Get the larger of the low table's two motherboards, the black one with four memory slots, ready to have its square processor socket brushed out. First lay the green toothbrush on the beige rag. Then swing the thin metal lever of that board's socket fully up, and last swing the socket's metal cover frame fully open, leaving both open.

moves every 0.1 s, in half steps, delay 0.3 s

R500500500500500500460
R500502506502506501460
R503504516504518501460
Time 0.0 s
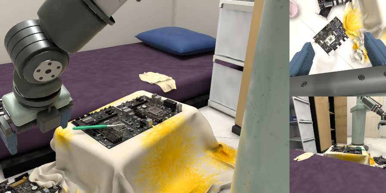C524 R446573367472585545572488568094e481508343

R505508529504528499500
R506510540506532500500
R505512550508536501460
R506516559508538501468
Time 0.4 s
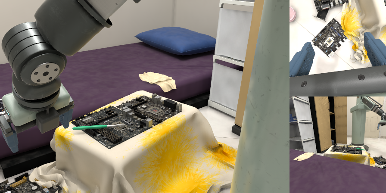C524 R447574370477584549579487560085e479509344

R508518566508536501500
R508520572508536501500
R509520576509536499500
R507520576509536499500
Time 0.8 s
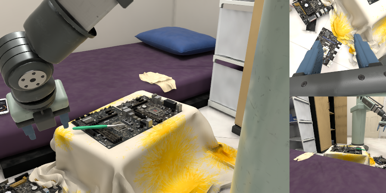C524 R448577382490581558592485537053e472514349

R509520576508536501500
R509520576508536501500
R509520576508538501500
R507522576508538501500
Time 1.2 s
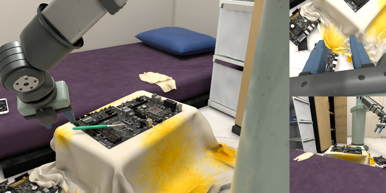C524 R450582398506578563598484511044e465521360

R507522576508538501500
R507520574508536501500
R507520574508536501500
R507522574508536501500
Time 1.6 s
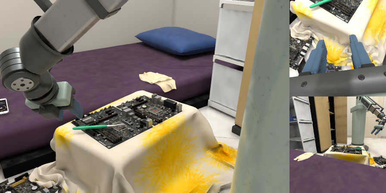C524 R451586414523574563597484483044e457527374

R508524572508536501500
R509524570507536498500
R507524570507536498500
R507526568508536501500
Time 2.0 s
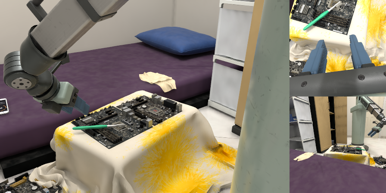C524 R453591429539571558589486457044e449534390

R507530570508536501500
R505530567508536501500
R504534564508536501500
R505538561508536501500
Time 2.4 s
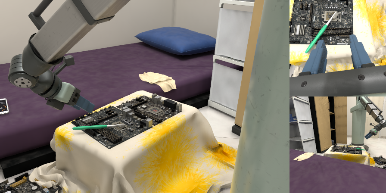C524 R455597444554568550575489435044e442542407

R505540556508536501500
R504540546508536501500
R505538535506536500500
R505534529506536500500
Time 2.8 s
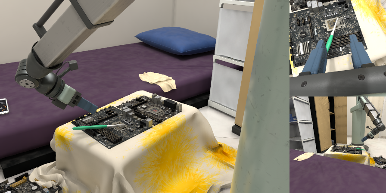C524 R456604457565566538555494417044e436551425

R503528522506534500500
R501520515506530500500
R501512509504520499500
hold
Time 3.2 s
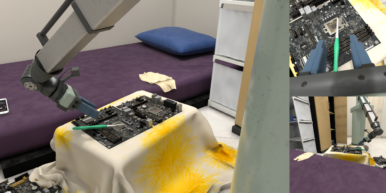C524 R457611463573565523532498405044e431559439

hold
R500502500500500500495
R506518502
R513536506
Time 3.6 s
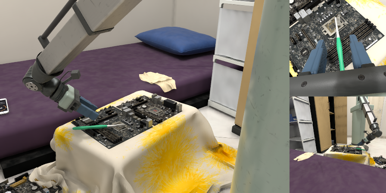C524 R457613464575564518523500403044e430561443

R516546507
R515546507502500501495
R513538504
R511532504499500502495
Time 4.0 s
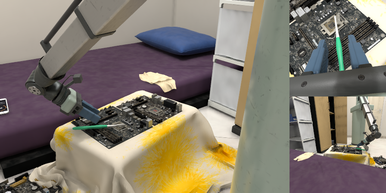C524 R459619465575564517523500403039e432566444

R506516502
hold
hold
R500500500500500500495
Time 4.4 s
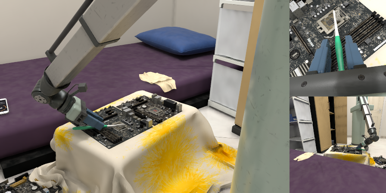C524 R461626466574565517523500403029e434572445

hold
R500500500500500500495
hold
R500500500500500500495
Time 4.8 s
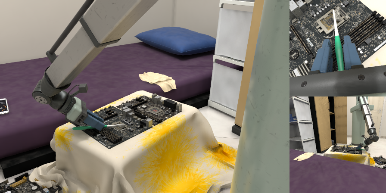C524 R461626466574565517523500403024e434572445

hold
R500500500500500500496
hold
R500500500500500500497
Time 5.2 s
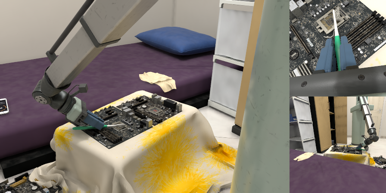C524 R461626466574565517523500403014e434572445

hold
R500500500500500500497
R500500500500500500497
R500490500
R500474500
R500456500
R500442500
R500450500
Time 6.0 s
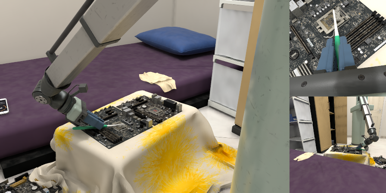C524 R461624466574565517523500403011e434570445

R501476498
R500496500
hold
hold
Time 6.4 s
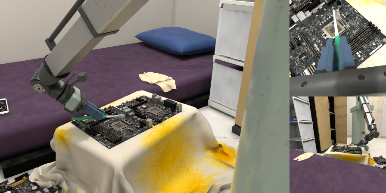C524 R461614466574565517523500403011e435561445

R502496513503488503500
R505494531504478508500
R509490549504470512500
R514486568506466515500
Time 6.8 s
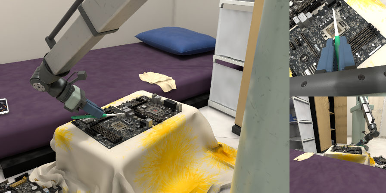C524 R462614467573565520525501403011e435561444

R519480588507466517500
R523476604508466515500
R527476612508466513500
R528476614509464511500
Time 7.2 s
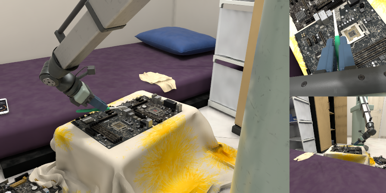C524 R464611480560571538546508412011e445555447

R531478611510466509500
R535482612510466508500
R539486614509464505500
R539490612510464503500
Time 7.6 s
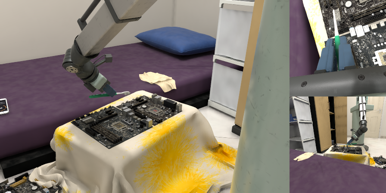C524 R470606504543572554565517426011e459549458

R544492611510466501500
R544494609509466499500
R544496609509464499500
R545498607509464497500
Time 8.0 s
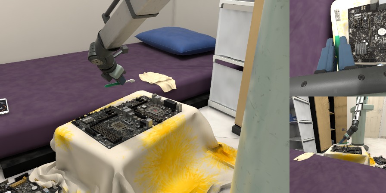C524 R478604527525569567581523446011e475549473

R547498606509466497500
R547498608508464494500
R546498605508464494500
R546498605511464493500
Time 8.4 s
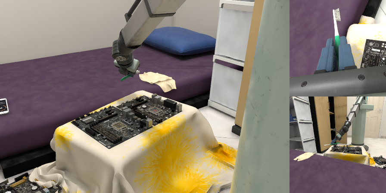C524 R488603550508565576592524469011e492551489

R547498606511464493500
R545500601509464492500
R541502593507466492500
R540504591508468490500
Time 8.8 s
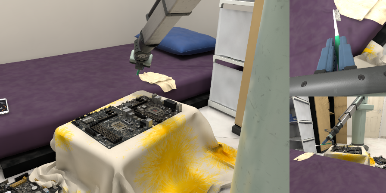C524 R497603572491560580598520496011e509554507

R538508590508466490500
R537518592508464490500
R537534588505464491500
R533550578503464490500
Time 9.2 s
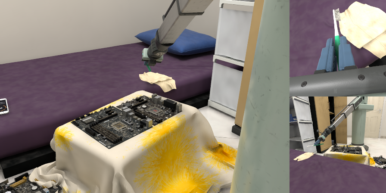C524 R506604591475557578597513521011e524557526

R527560566503464490500
R520566555501462490500
R516560541501464490500
R514552534501466492500
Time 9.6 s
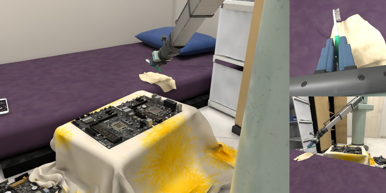C524 R513614608459557571588505546011e539567547

R507546523500474494500
R508544520499484497500
R506542513
R502536507
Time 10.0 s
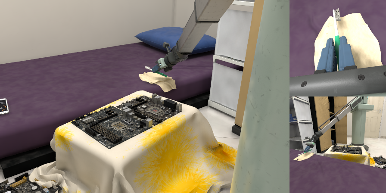C524 R515625615447559560575500566011e547577560

R497522501
R500508500
hold
hold
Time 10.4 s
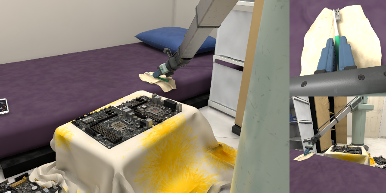C524 R516632617445560559573500568011e549584563

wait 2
R500500500501500498519
hold
R499500502500500500500
hold
R500500500
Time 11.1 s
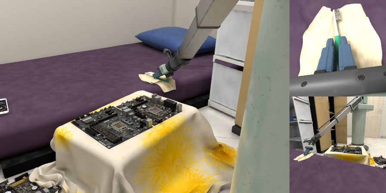C524 R516633617446560559573500568015e549584563

hold
hold
R501484496
R504462493
R503446484500502500503
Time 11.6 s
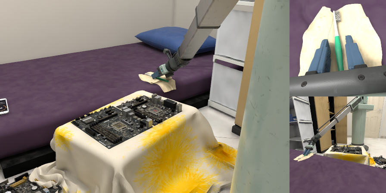C524 R516633617445560559573500568030e549584563

R499446477499506502500
R490446467500516506500
R484446459499526510500
R480446451498534512500
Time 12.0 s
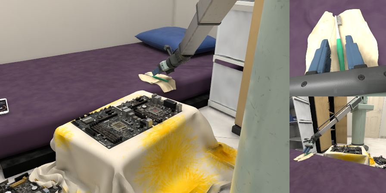C524 R516624615446560559574500567030e549575559

R479446449498536512500
R473448441496536511500
R472454436496536513500
R469464429493536515500
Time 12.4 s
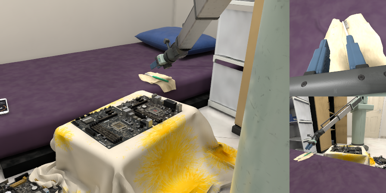C524 R513613606455557569586506551033e540565544

R470476425494534513497
R467486420492534512500
R467494415490536511500
R467498415489536513500
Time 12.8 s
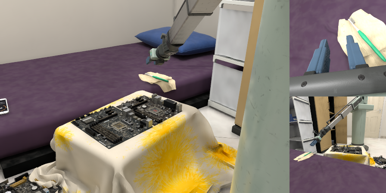C524 R507604592468556576595517527033e528557526

R467500414490536511500
R467504414490534511500
R465504409488536511500
R465504409488536511500
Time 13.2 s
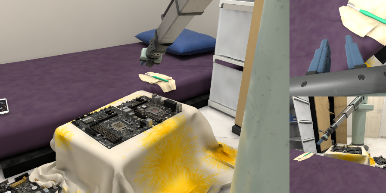C524 R500603575483559579596527501030e514553508

R463502406489536509500
R465502409487534508500
R461502405487534508500
R462504403487536506500
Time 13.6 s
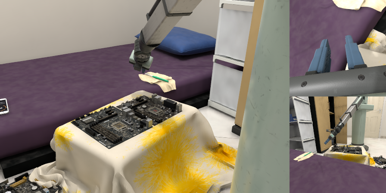C524 R493603555498565576591533474030e500551491

R464504404488536504500
R462504403486536504500
R463506402486536504500
R467510403486536504500
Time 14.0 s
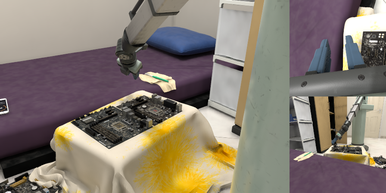C524 R485604535513571569579534449030e486547477

R466514398485536501500
R470518400484536499500
R473522403484536497500
R477528402483536494500
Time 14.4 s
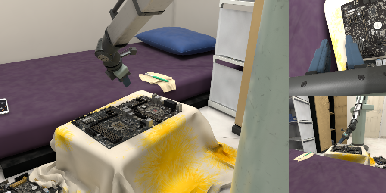C524 R478605514528578556561530427030e472545465

R480532405484534493500
R486532415484534491500
R488532422484534491500
R490528434484534491500
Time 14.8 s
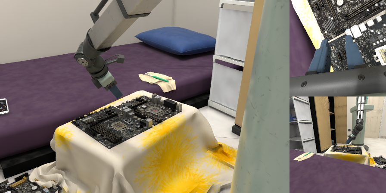C524 R473610494543582538541520411030e460548457

R495522446485534489500
R495516458487532489500
R495512469488528492500
R497506482493520496500
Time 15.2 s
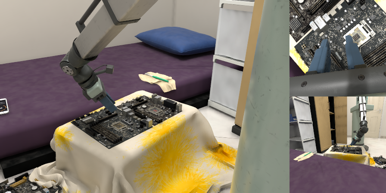C524 R470616478555582517519508402030e452554455

hold
hold
hold
hold
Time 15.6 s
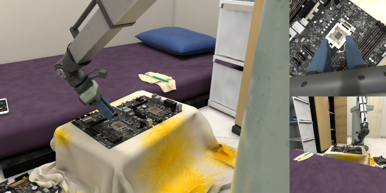C524 R470618472561579502502501400030e449557458

R499518502
R499536502499500497500
R499544502
R499536502
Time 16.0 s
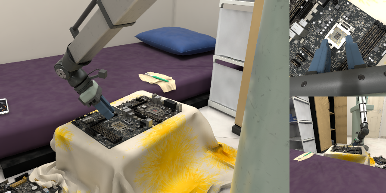C524 R470619472561579502502500400030e449558458

R502530501
R502524501
R500514500
hold
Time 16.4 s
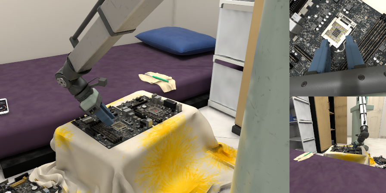C524 R470627472562578501502500400030e448566459

R500498500500500500497
hold
R500500500
hold
R500500500500500500497
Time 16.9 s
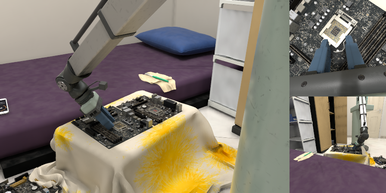C524 R470629472562578501502500400030e448567459

hold
R500500500500500500497
hold
hold
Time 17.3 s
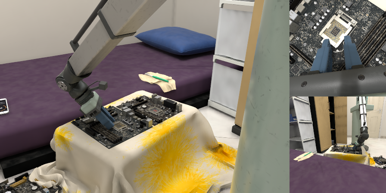C524 R470629472562578501502500400025e448567459

hold
R496494501509500499500
R493490502516500497500
R491484501522502497500
R492480499527504496500
R497478495529506495500
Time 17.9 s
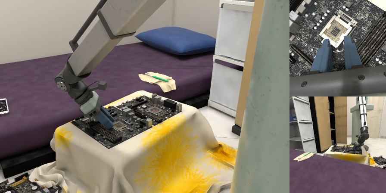C524 R469628472563578505502505400025e447567457

R500480494532506493500
R504480493532510493500
R505482491529512495500
R508482490528512497500
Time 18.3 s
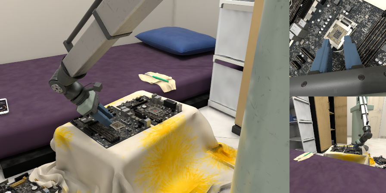C524 R468624472566573518498526403025e445566449

R508482488528514497500
R509484486526516498500
R509486486526518498500
R511488485525522500500
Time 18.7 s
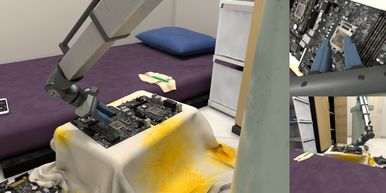C524 R470620470570566527491546412025e444566443

R511490485523522501500
R511492485521522501500
R512492483520524502500
R512494483520526504500
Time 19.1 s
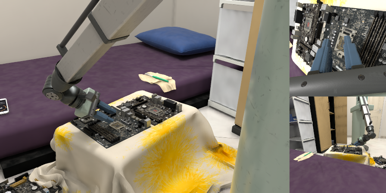C524 R472617467574561528479561424025e444566440

R514496483519526506500
R514498483516526507500
R514500482516526509500
R512502483513526511500
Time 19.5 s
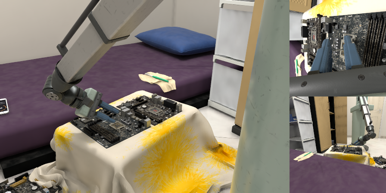C524 R474616463577559523464571439025e445565439

R512502483513526513500
R512504483510526514500
R512506483510526516500
R511508485509526518500
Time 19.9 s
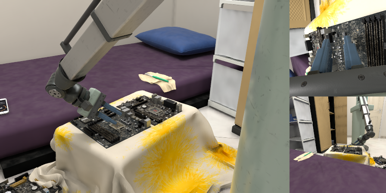C524 R477616460576563515449573455025e448563440

R511510485507526517500
R511510485505524518500
R511510487504522520500
R508510490503518518500
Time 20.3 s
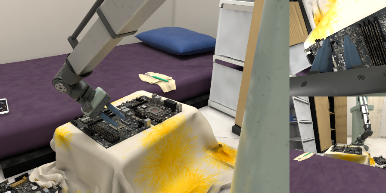C524 R480617456570571506433569471025e454560441

R504508493502514513500
R503504497
hold
hold
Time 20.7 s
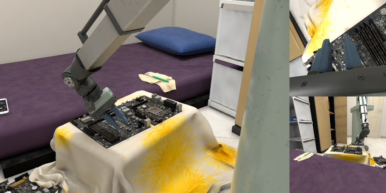C524 R481619454561579499422560482025e460557443

R501502498500502500508
hold
hold
hold
hold
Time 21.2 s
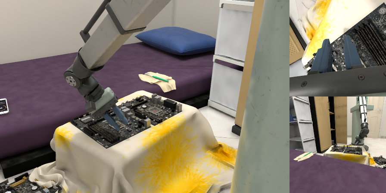C524 R481619454561580498421560484025e460557443

hold
R493490502
R482474505
R475470511496498501500
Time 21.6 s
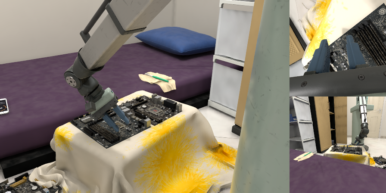C524 R481619454561580498421560484033e460557443

R479478518491494503500
R483488526484490505500
R488492532475488506500
R488498538470486509500
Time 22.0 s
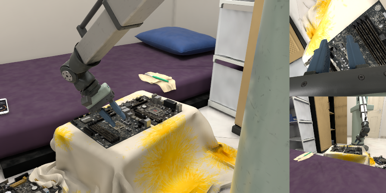C524 R477614456560580496421558480033e457552445

R488502542470484509500
R488506542470484509491
R489510541468484508500
R490512537468484508500
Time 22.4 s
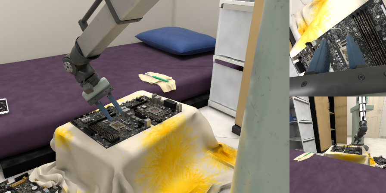C524 R475614464556582486421548462033e456551458

R489514532470484509500
R491514529470484509500
R492514525470484509500
R493512521470484509500
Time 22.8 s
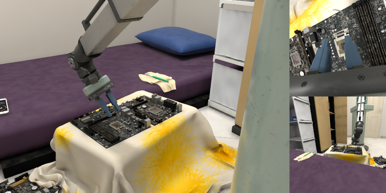C524 R472616471553581474424532443024e455555472

R494512517468484508500
R496508513470486507500
R497506510475488506500
R498504506484490505500
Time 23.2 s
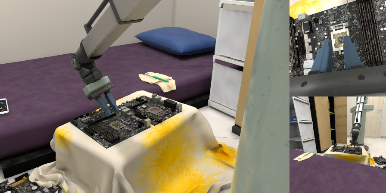C524 R471619476552577462430512430024e454560482

R499502504
hold
hold
hold
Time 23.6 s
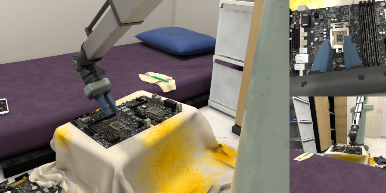C524 R470620477552573456435500424024e453563487

R503516499498502499500
R503530499498504499500
R503536499500504500500
R502530501
R500524500
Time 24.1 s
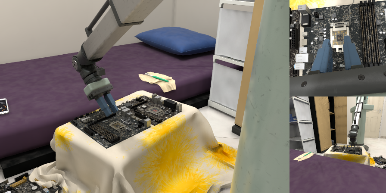C524 R471622477552573455434500425024e454566488

R500520500
hold
hold
R500500500500500500497
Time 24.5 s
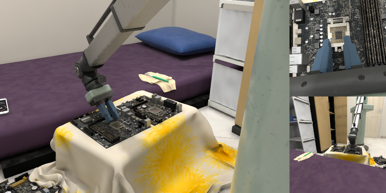C524 R471627477551573454433500426024e454571488

hold
hold
hold
R500500500500500500497
hold
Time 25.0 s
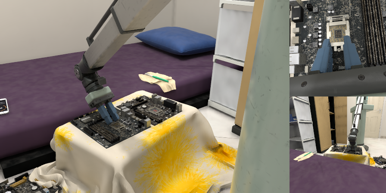C524 R471628477551573454433500426024e454571488

R500500500500500500497
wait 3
R500494500
R501488498502502501500
R503482499501502503500
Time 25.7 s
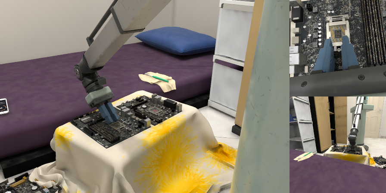C524 R471628477551573454433500426018e454571488

R503478497501502503500
R506474494503502503500
R508472490503502503500
R510472489503502503500
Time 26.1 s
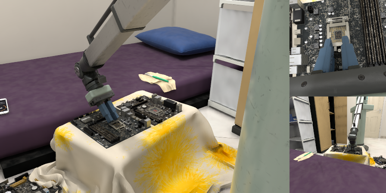C524 R471626477549574454432500427018e455567488

R511474487503502503500
R514474483503504503500
R516476482503504503500
R517482480503502503500
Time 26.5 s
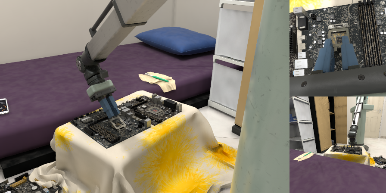C524 R473620475547576455431500428018e459560485

R518484478503502503500
R520488477503502503500
R523490476503504503500
R523494476
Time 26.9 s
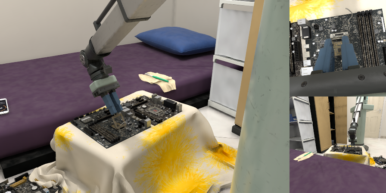C524 R476615472544578456429500429018e464555480

R523498476503502503500
R519502479503502503500
R517504480501502503500
R513504485501502503500
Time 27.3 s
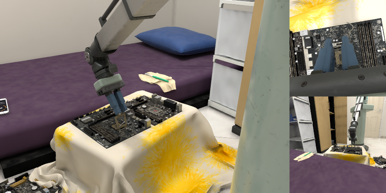C524 R481613467542580457428500431018e469552475

R510504489
hold
hold
hold
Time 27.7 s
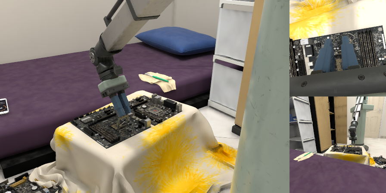C524 R484614463539582458427500432018e473551471

R500502500500500500509
hold
hold
hold
R497490503
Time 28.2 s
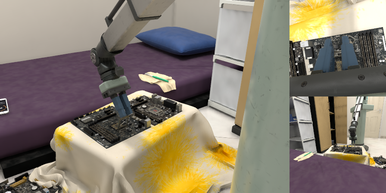C524 R484614463539582458427500432019e473551471

R493474508
R488456511500500500540
R487442515500500500540
R486428517500500500540
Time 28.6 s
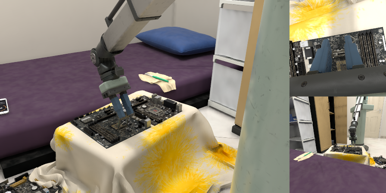C524 R484613463539582458427500432027e473549472

R487418515500500500540
R488416511500500500540
R491420510
R491430510
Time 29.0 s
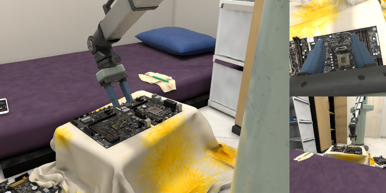C524 R481600466539582458427500432058e471536474

R493442508
R494462504
R497482503
hold
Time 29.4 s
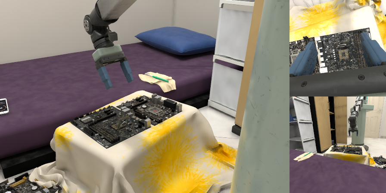C524 R479584468539582458427500432091e469523475

hold
hold
hold
hold
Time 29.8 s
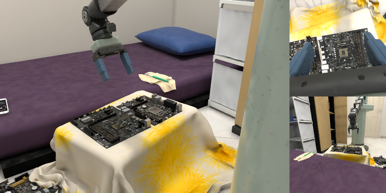C524 R478580469539582458427500432094e469521476

hold
hold
hold
hold
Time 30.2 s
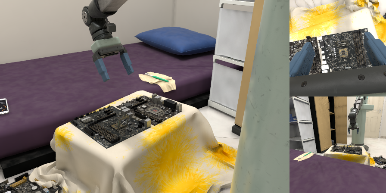C524 R478580469539582458427500432094e469521476

hold
hold
hold
hold
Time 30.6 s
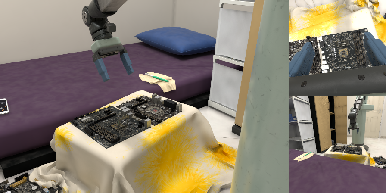C524 R478580469539582458427500432094e469521476

done
